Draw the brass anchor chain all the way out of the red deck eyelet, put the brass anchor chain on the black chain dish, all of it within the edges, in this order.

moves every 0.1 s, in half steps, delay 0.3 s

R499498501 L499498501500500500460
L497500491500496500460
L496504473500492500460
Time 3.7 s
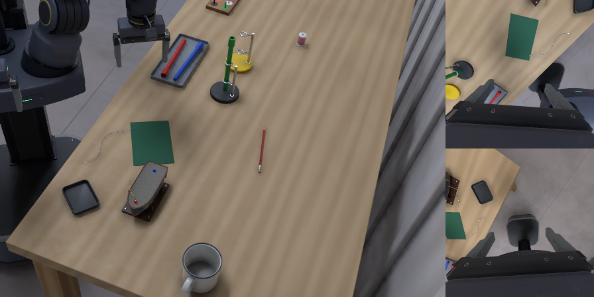C548 R396723462500600500404500473110e331652505 L473732524500600500404500473110e433648587

L499512446500490500500
L501516422500488500460
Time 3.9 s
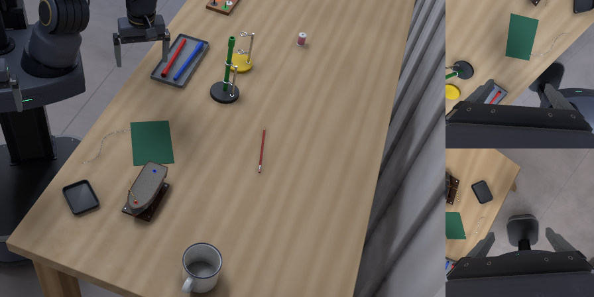C548 R396723462500600500404500473110e332652505 L473732524500600500404500472110e434648587

L500520407499488499460
L497520398499488499460
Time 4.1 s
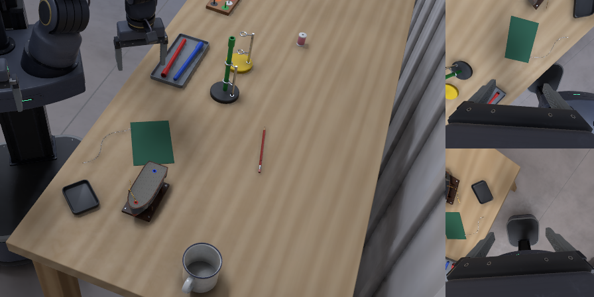C548 R396723462500600500404500473110e332652505 L473732520500600500405500469094e435648585

L497520398499488499469
L497520398500488500500
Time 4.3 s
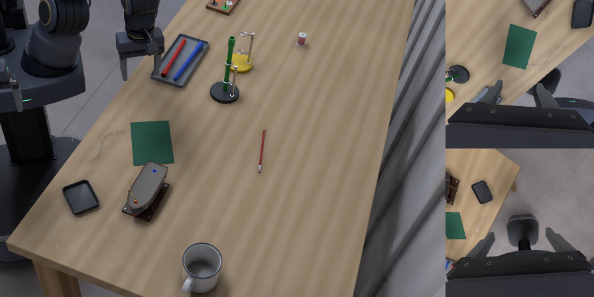C548 R396723461500600500404500473110e332652505 L473735509500600500407500464059e443648575

L500522398500488500500
L500522398497490500500
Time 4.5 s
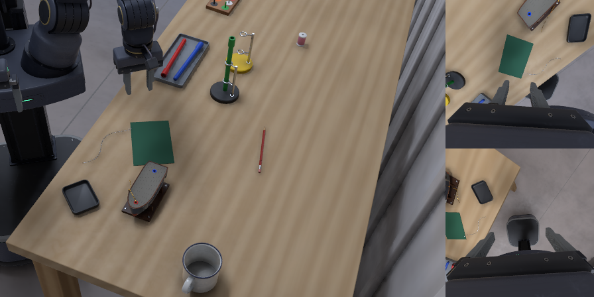C548 R396723461500600500404500473110e332652505 L473737500500600500408500461037e445649570

L498524400497490500500
L498526400499488499500
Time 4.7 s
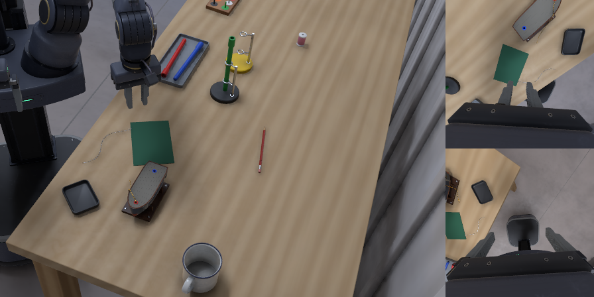C548 R396723462500600500404500473110e331652505 L473739489500600501410500456028e450651561

L498532400499488499500
L498536402499488499500
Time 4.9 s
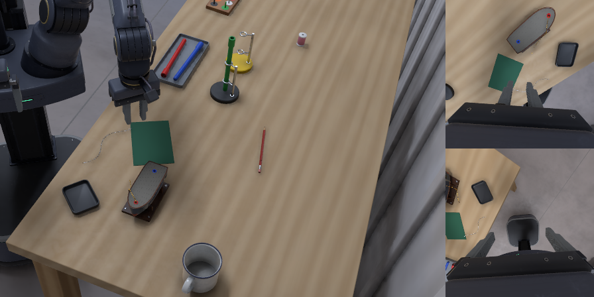C548 R396723462500600500404500473110e331652505 L473743476499600500412500452028e455656547

L501538411499488499500
L501538422499488499500
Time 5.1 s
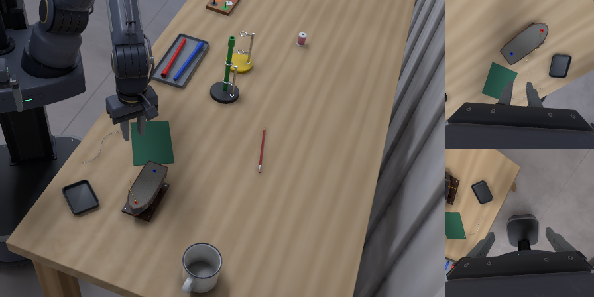C548 R396723461500600500404500473110e331652505 L473746465500600500414500448028e456660537

L500532442499488499500
L500524462497488500500
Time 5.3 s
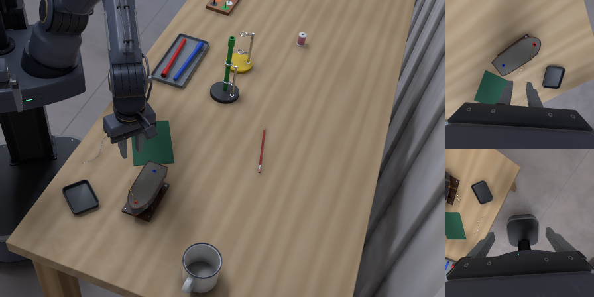C548 R396723461500600500404500473110e331652505 L473750455500600501417500445028e457666528

L499512482497492500500
hold
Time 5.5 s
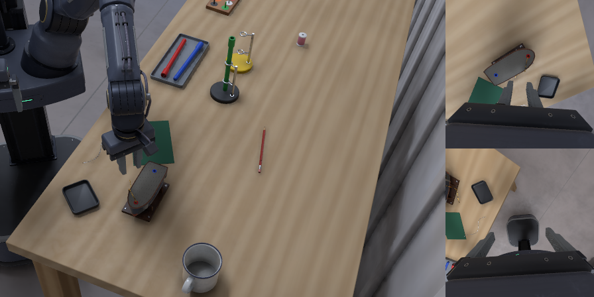C548 R396723461500600500404500473110e331652505 L473753450500600501419500442028e457669524

hold
L499498501
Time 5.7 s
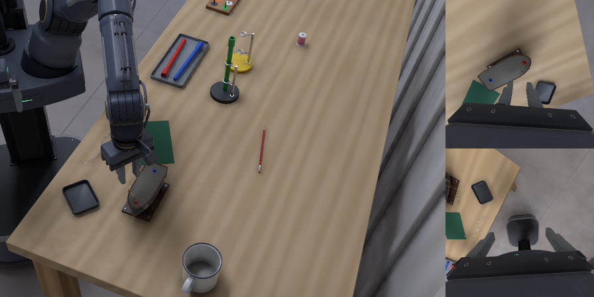C548 R396723461500600500404500473110e331652505 L473756446500600500421500438028e457672519

hold
L499498501
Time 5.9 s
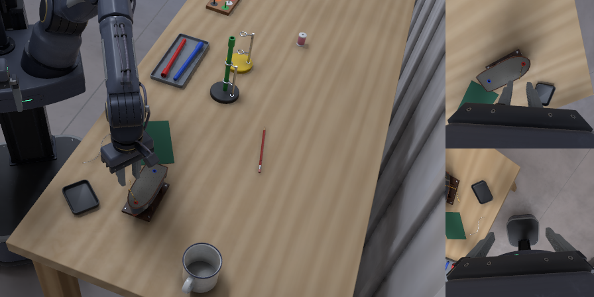C548 R396722462500600500404500473110e331652505 L473756446500600500421500438028e457672519

L497496503
hold
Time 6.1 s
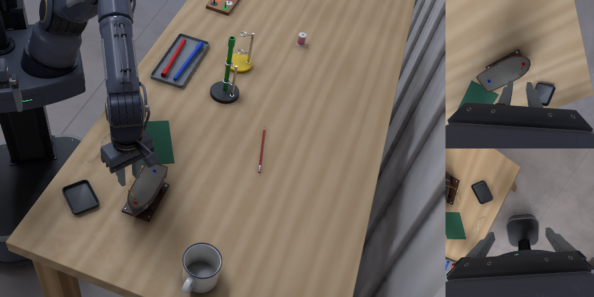C548 R396723462500600500404500473110e331652505 L473756446500600500421500438028e457672519

hold
L499500501500498500483
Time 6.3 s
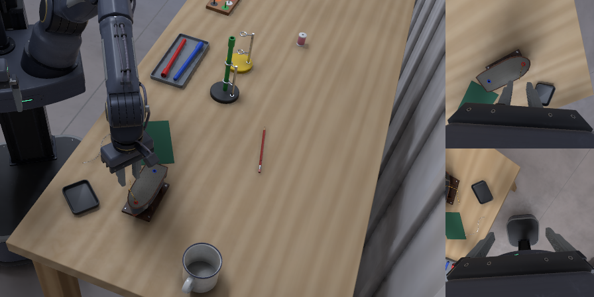C548 R396723461500600500404500473110e331652505 L473756446500600500421500438028e457672519

L499514501
L499528501
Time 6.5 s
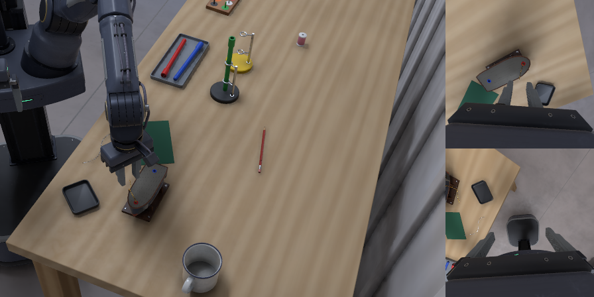C548 R396723462500600500404500473110e331652505 L473756446500600500421500438028e457672519

L499538501
L499540501
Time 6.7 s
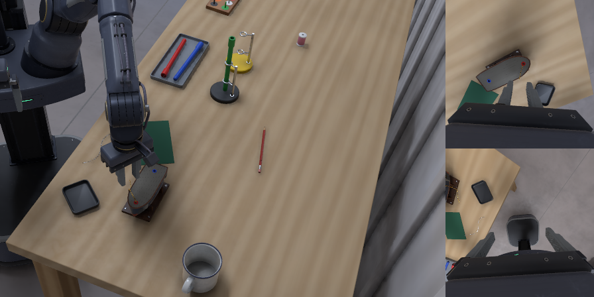C548 R396723462500600500404500473110e331652505 L473757446500600500422500438027e457673519

L499532501
L499518501
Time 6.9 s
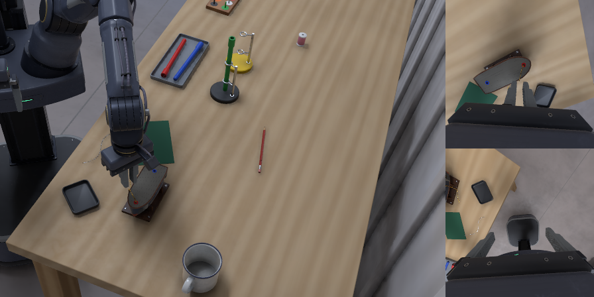C548 R396723461500600500404500473110e331652505 L473761446500600500422500438011e457674518

L499508501
hold
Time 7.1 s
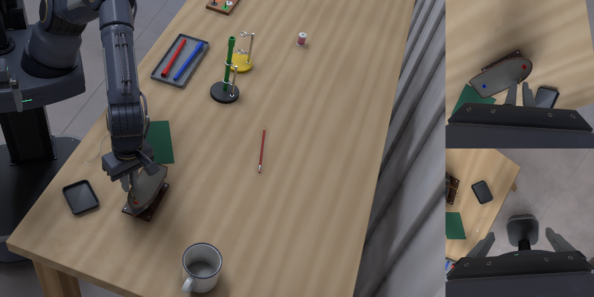C548 R396723461500600500404500473110e331652505 L473765446500600500422500437011e458675517

hold
L499500501500500500497
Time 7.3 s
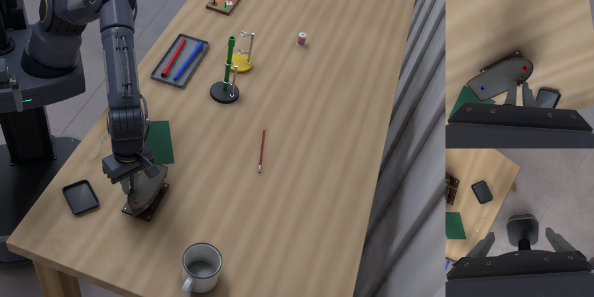C548 R396723462500600500404500473110e331652505 L473766446500600500422500437011e458676516

hold
hold
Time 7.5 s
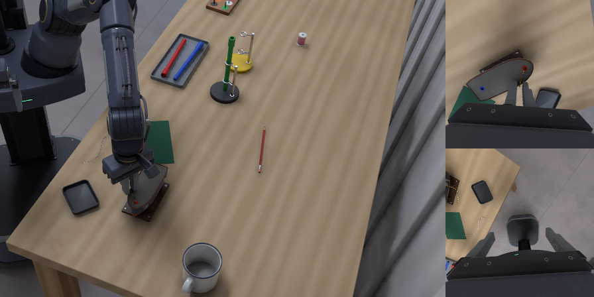C548 R396723462500600500404500473110e331652505 L473766446500600500422500437011e458676516

hold
L499500501500500500497
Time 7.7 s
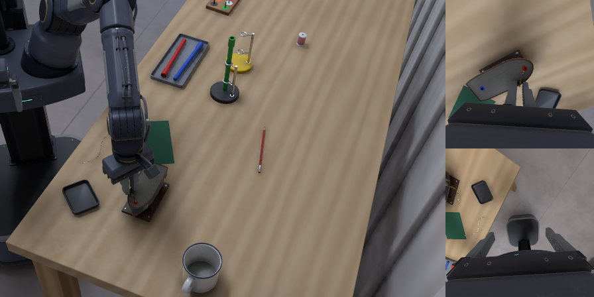C548 R396723462500600500404500473110e331652505 L473766446500600500422500437011e458676516

hold
L496500501500500500504
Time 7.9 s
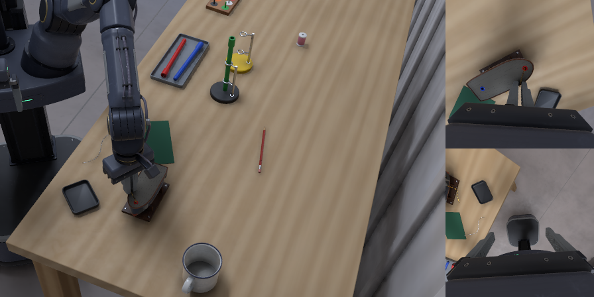C548 R396723462500600500404500473110e331652505 L473766446500600500422500437006e458676516

hold
hold
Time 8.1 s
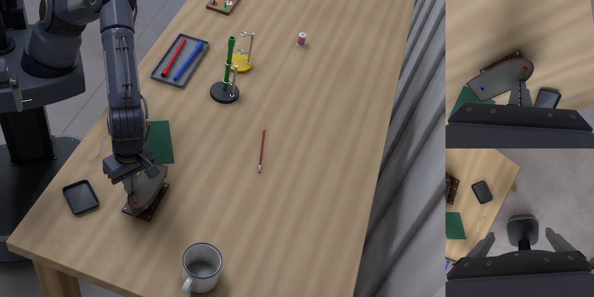C548 R396723462500600500404500473110e331652505 L473766446500600500422500437001e458676516

hold
hold
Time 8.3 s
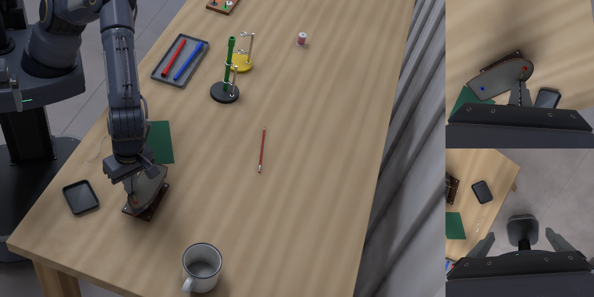C548 R396723462500600500404500473110e331652505 L473766446500600500422500437002e458676516

hold
L499486499
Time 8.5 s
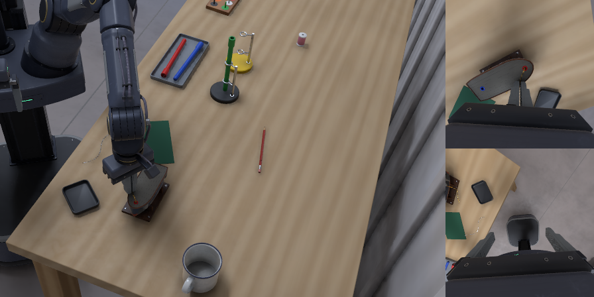C548 R396723462500600500404500473110e331652505 L473766446500600500422500437002e458676516

L502472496
L503448492
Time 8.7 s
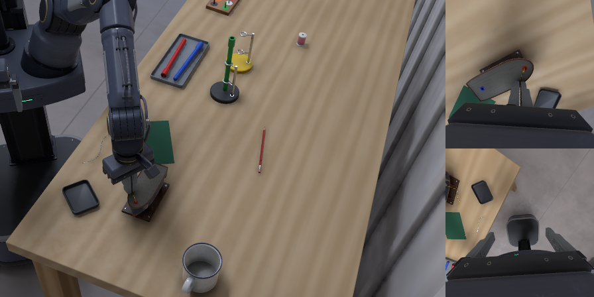C548 R396723462500600500404500473110e331652505 L473766446500600500422500437002e458676516

L503430489
L505410487
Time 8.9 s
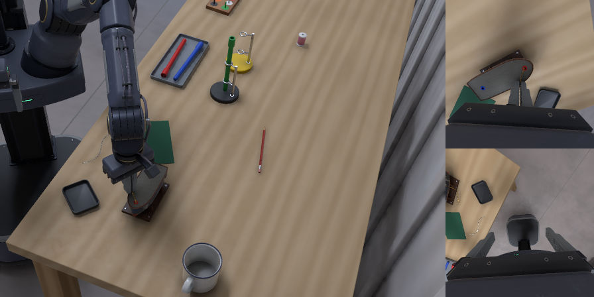C548 R396723461500600500404500473110e331652505 L473765445500600500422500437002e458676516

L506400489
L506398489
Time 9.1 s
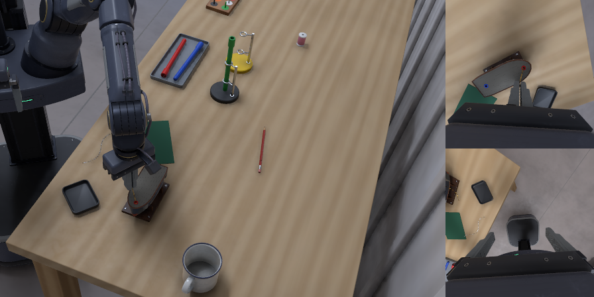C548 R396723462500600500404500473110e331652505 L474757444500600500422500437002e457674517

L503410492
L500432494
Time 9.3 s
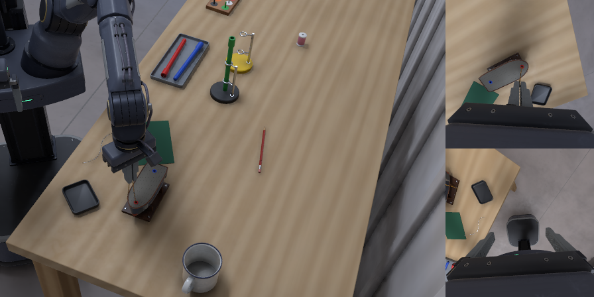C548 R396723461500600500404500473110e331652505 L474749443500600500422500437002e456673517

L500454497
L500478500
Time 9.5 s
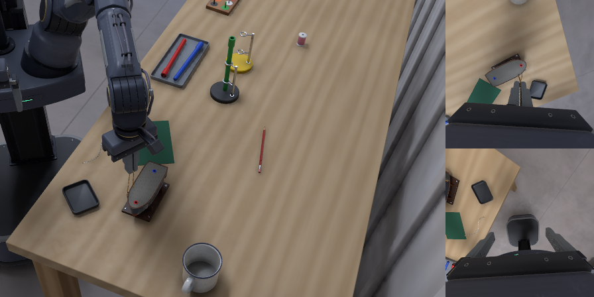C548 R396722462500600500404500473110e331652505 L475737441500600500422499437002e454672517

hold
hold
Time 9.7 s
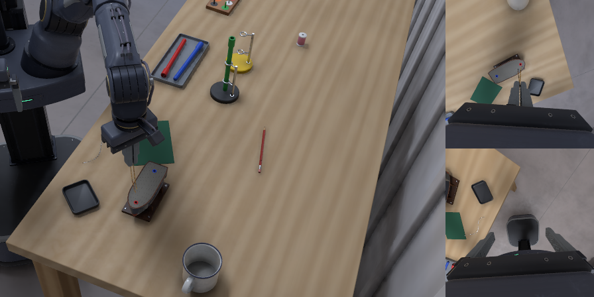C548 R396723462500600500404500473110e331652505 L475732441500600500422499437002e453672516

hold
hold
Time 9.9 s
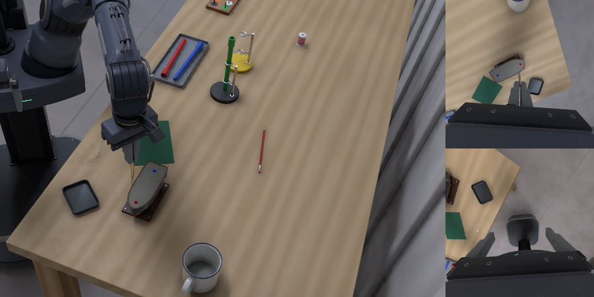C548 R396723461500600500404500473110e331652505 L475731441500600500422500437002e453672516

hold
hold
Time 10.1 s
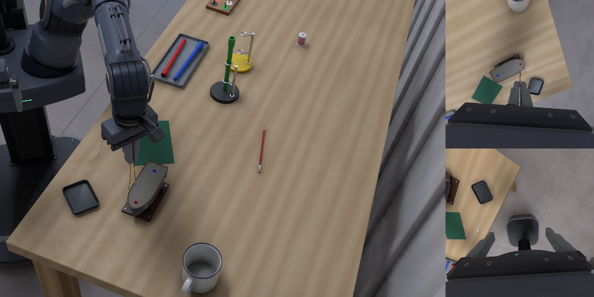C548 R396723462500600500404500473110e331652505 L475731441500600500422500437002e453672516

hold
hold
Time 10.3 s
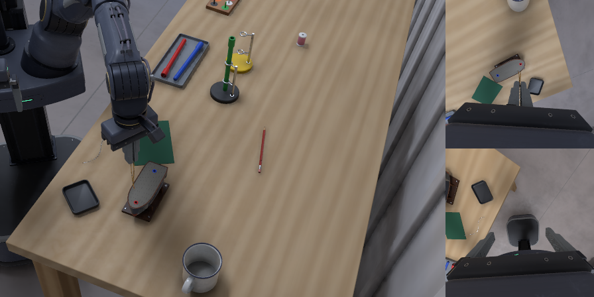C548 R396723462500600500404500473110e331652505 L475731441500600500422500437002e453672516

hold
hold
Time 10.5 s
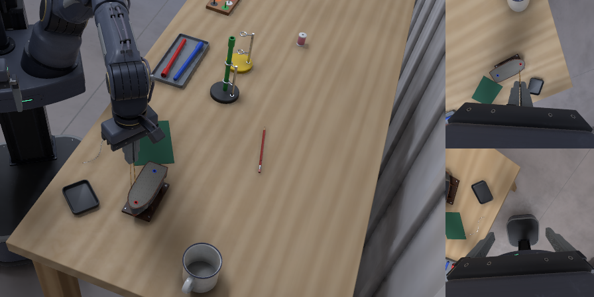C548 R396723462500600500404500473110e331652505 L475731441500600500422500437002e453672516

hold
hold
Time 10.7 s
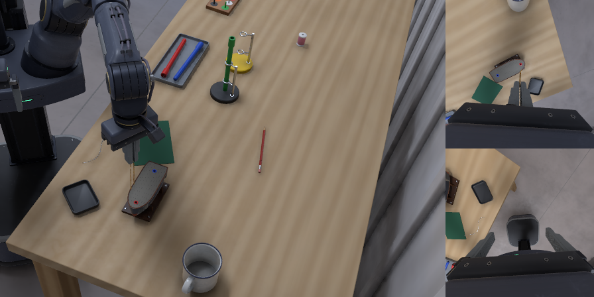C548 R396723462500600500404500473110e331652505 L475731441500600500422500437002e453672516

hold
hold
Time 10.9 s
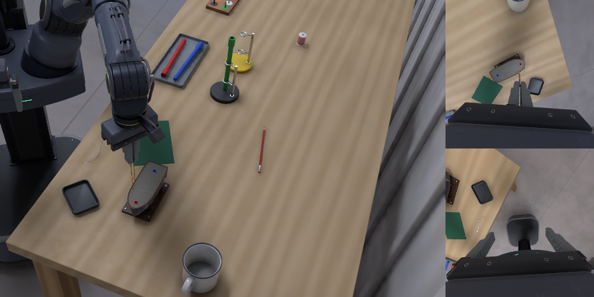C548 R396723462500600500404500473110e331652505 L475731441500600500422500437002e453672516

hold
hold
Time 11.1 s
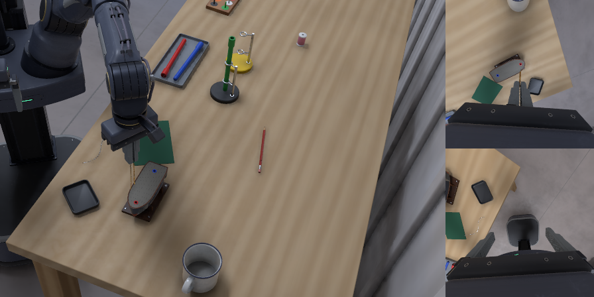C548 R396723462500600500404500473110e331652505 L475731441500600500422500437002e453672516

hold
hold
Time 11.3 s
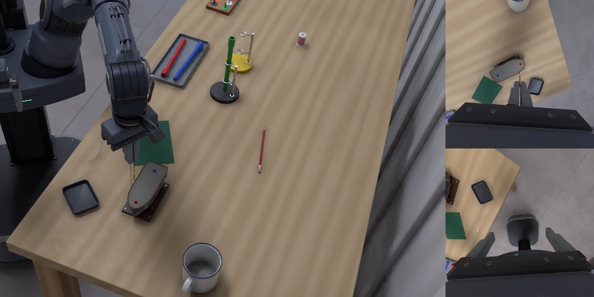C548 R396723462500600500404500473110e331652505 L475731441500600500422500437002e453672516

hold
hold
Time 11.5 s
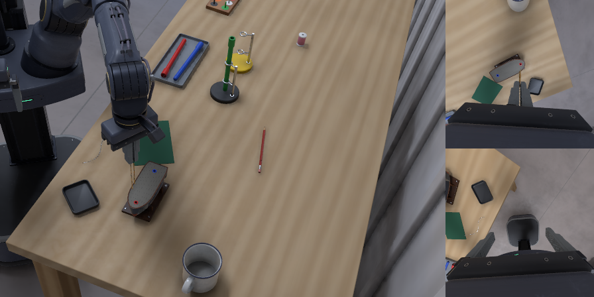C548 R396723462500600500404500473110e331652505 L475731441500600500422500437002e453672516

hold
hold
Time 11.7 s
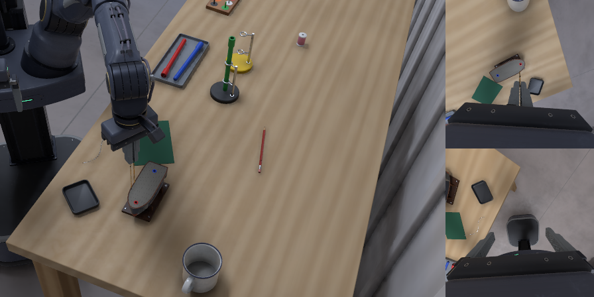C548 R396723462500600500404500473110e331652505 L475731441500600500422500437002e453672516

hold
L483498505
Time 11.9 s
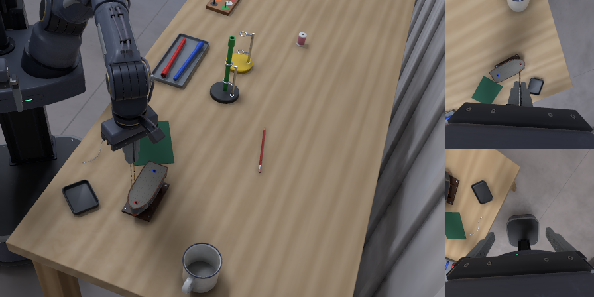C548 R396723462500600500404500473110e331652505 L475731441500600500422500437002e453672516

L463498507
L436496514e488476519
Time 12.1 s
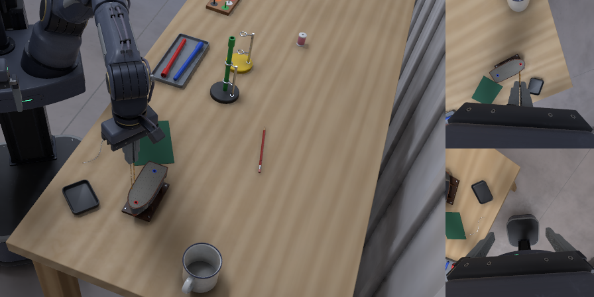C548 R396723462500600500404500473110e331652505 L475731441500600500422500437002e453672516

L416498516e484470524
L402500519
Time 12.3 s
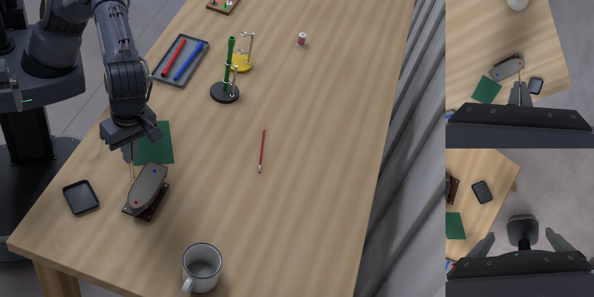C548 R396723461500600500404500473110e331652505 L472731441500600500422500437002e452670517

L399504518
L412518517
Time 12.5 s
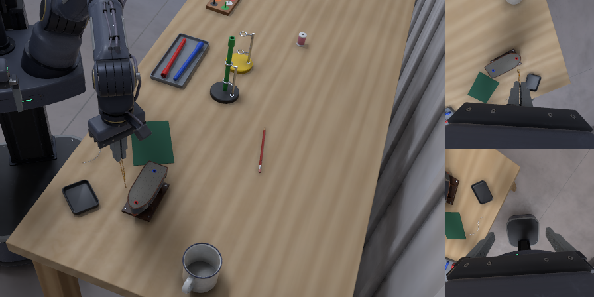C548 R396723462500600500404500473110e331652505 L464731443500600500422500437002e451667520

L429534515500500500500
R499500501 L447552511
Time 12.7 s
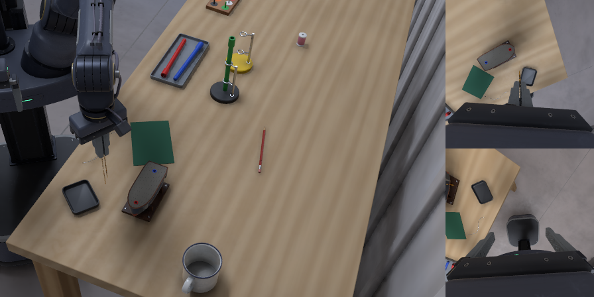C548 R396722462500600500404500473110e331652505 L453731445500600500422500437002e448664523

L470560506
L484564504
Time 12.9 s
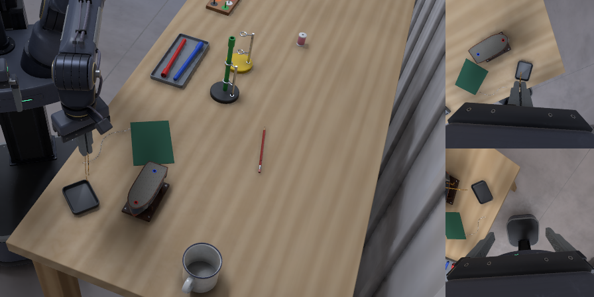C548 R396723462500600500404500473110e331652505 L446735446500600500422500437002e446662524

L494566503
L499564501
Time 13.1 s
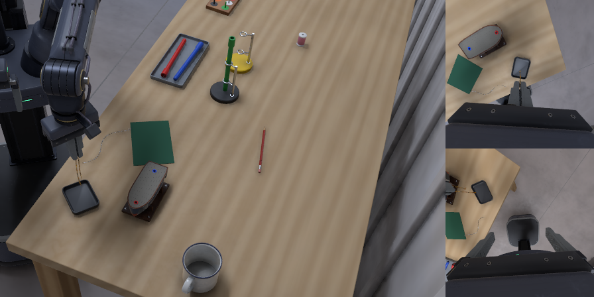C548 R396723461500600500404500473110e331652505 L442741447500600500422500437002e445662523

L499566501
L499566501
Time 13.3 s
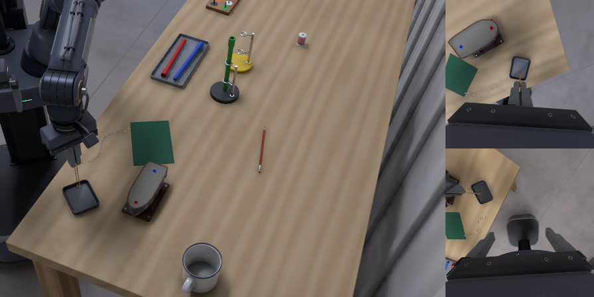C548 R396723461500600500404500473110e331652505 L442747447500600500422500437002e445663522

L499566501
L499564501
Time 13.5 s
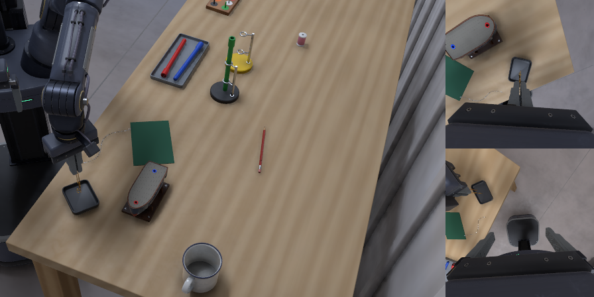C548 R396723461500600500404500473110e331652505 L442754447500600500422500437002e446665520

L498562504
L500554503
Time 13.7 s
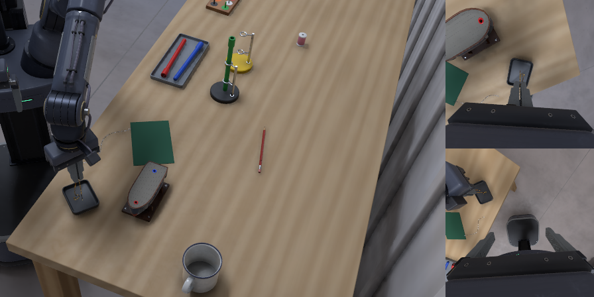C548 R396723461500600500404500473110e331652505 L442763447500600500422500437002e446668516

L499542501
L499530501
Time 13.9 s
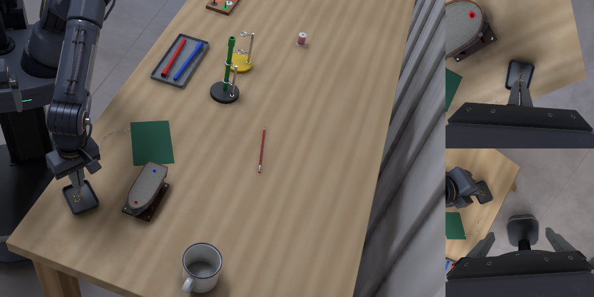C548 R396723461500600500404500473110e331652505 L442768447500600500422500437002e447669515

L499522501
L499512501
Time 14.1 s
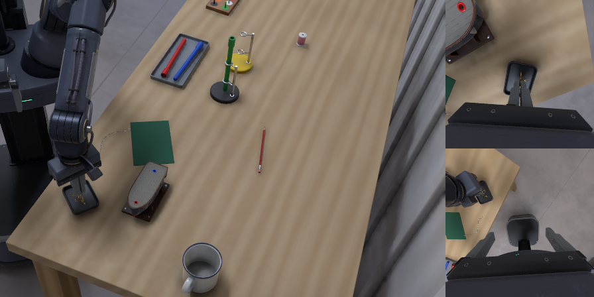C548 R396723461500600500404500473110e331652505 L442774447500600500422500437002e447671513

hold
hold
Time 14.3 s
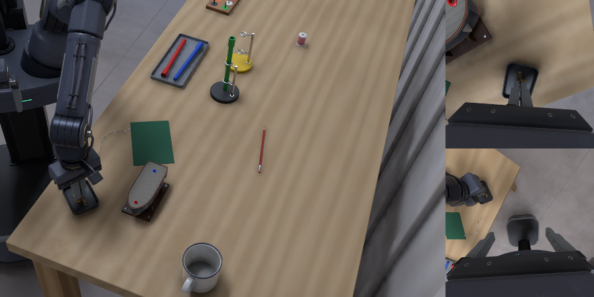C548 R396723461500600500404500473110e331652505 L442777447500600500422500437002e447673512

L499498501500500500532
hold
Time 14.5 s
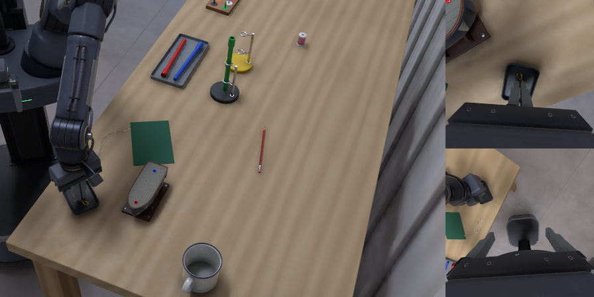C548 R396723461500600500404500473110e331652505 L442778447500600500422500437002e447674511

hold
hold
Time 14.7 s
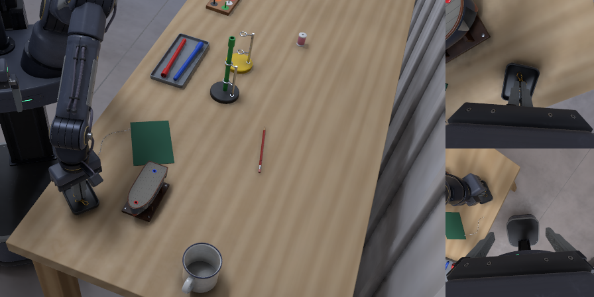C548 R396723462500600500404500473110e331652505 L442778447500600500422500437002e447674511

hold
hold
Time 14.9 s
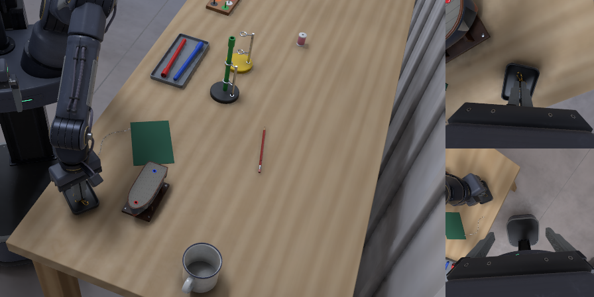C548 R396723461500600500404500473110e331652505 L442778447500600500422500437014e447674511

L499496501
L499482501
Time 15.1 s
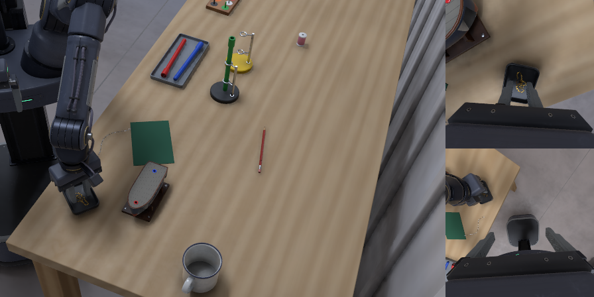C548 R396723461500600500404500473110e331652505 L442778447500600500422500437034e447674511

L499464501e505490514
L499438501
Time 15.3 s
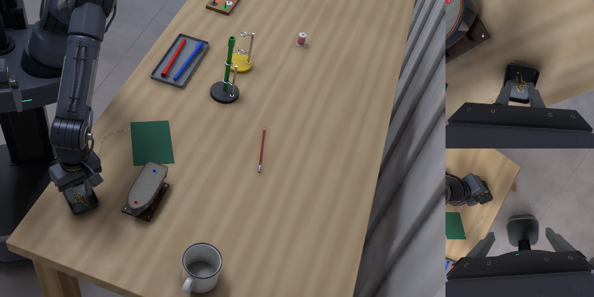C548 R396723461500600500404500473110e331652505 L442778447500600500422500437034e447674511

L500418503
L499404501
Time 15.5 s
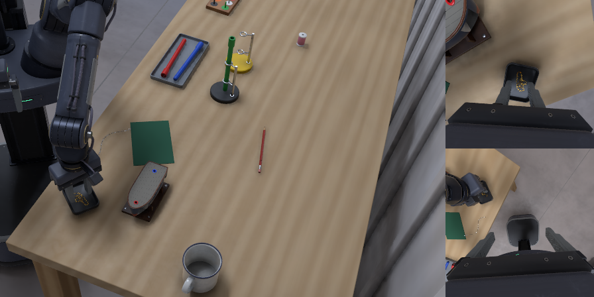C548 R396723461500600500404500473110e331652505 L442774447500600500422500437034e447672512

L499410501
L499428501
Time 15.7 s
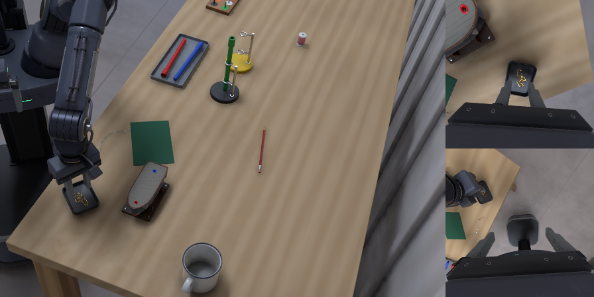C548 R396723461500600500404500473110e331652505 L442769447500600500422500437034e448671514

L499452501
L497476503
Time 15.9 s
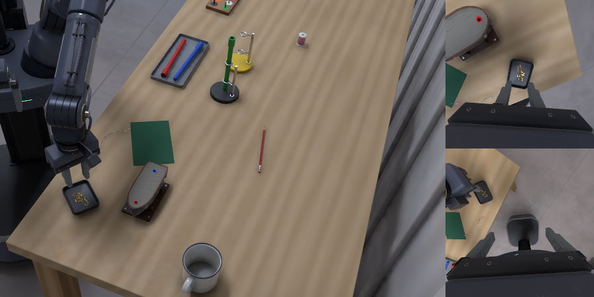C548 R396723462500600500404500473110e331652505 L442759447500600500422500437034e447667517

L499492501
hold
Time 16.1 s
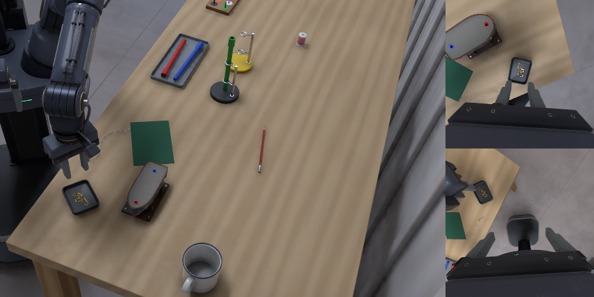C548 R396723462500600500404500473110e331652505 L442751447500600500422500437034e446665520

hold
hold
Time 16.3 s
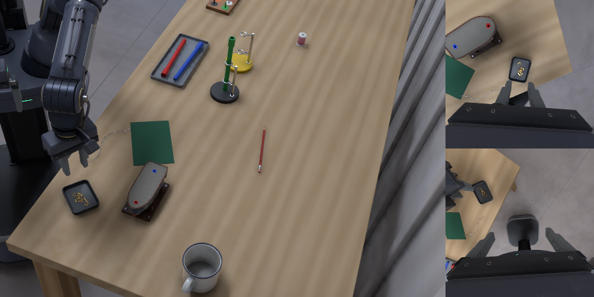C548 R396723461500600500404500473110e331652505 L442750447500600500422500437034e446664521

hold
hold
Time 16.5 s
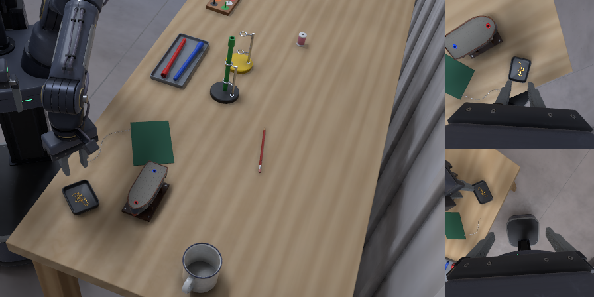C548 R396723461500600500404500473110e331652505 L442750447500600500422500437034e446664521

hold
hold
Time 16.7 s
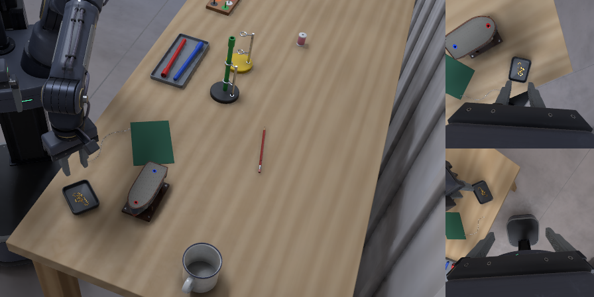C548 R396723461500600500404500473110e331652505 L442750447500600500422500437034e446664521

hold
hold
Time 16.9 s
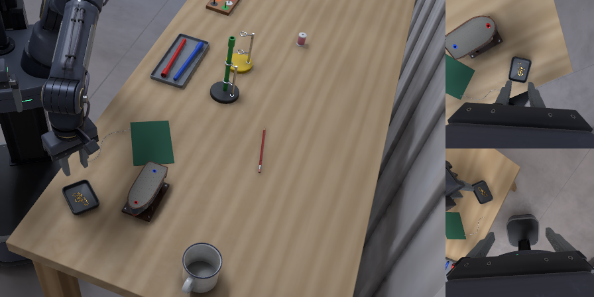C548 R396723461500600500404500473110e331652505 L442750447500600500422500437034e446664521

hold
hold
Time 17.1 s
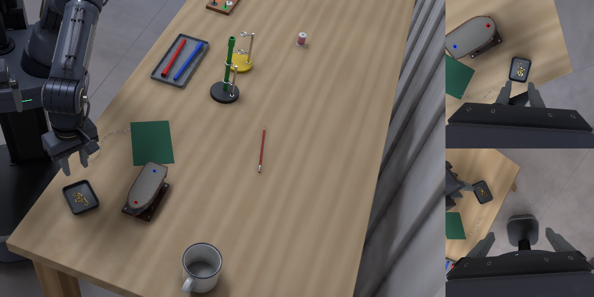C548 R396723461500600500404500473110e331652505 L442750447500600500422500437034e446664521

hold
hold
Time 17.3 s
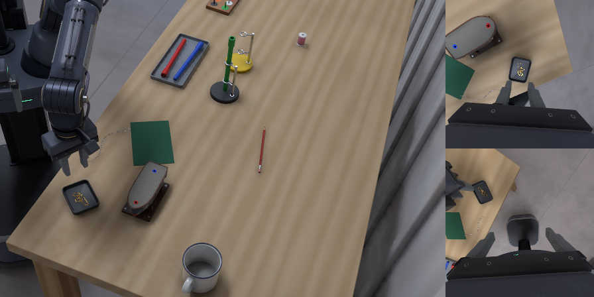C548 R396723461500600500404500473110e331652505 L442750447500600500422500437034e446664521

hold
hold
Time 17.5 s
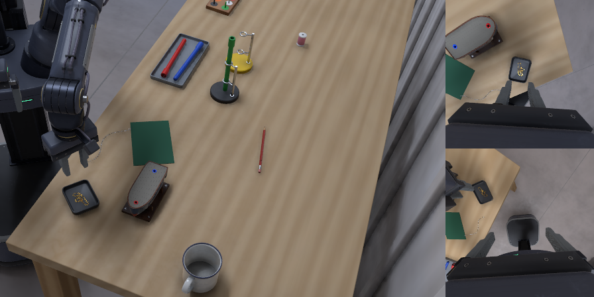C548 R396723461500600500404500473110e331652505 L442750447500600500422500437034e446664521

hold
hold
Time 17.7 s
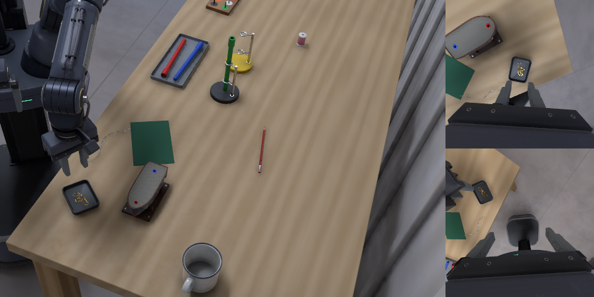C548 R396723461500600500404500473110e331652505 L442750447500600500422500437034e446664521

hold
hold
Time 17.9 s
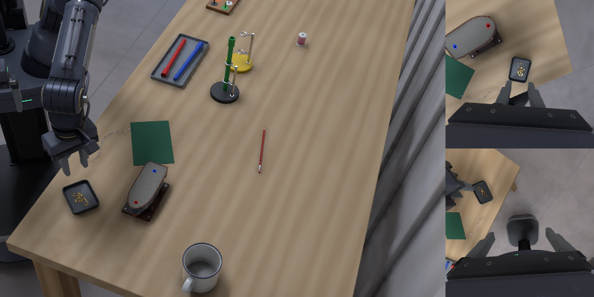C548 R396723461500600500404500473110e331652505 L442750447500600500422500437034e446664521

done
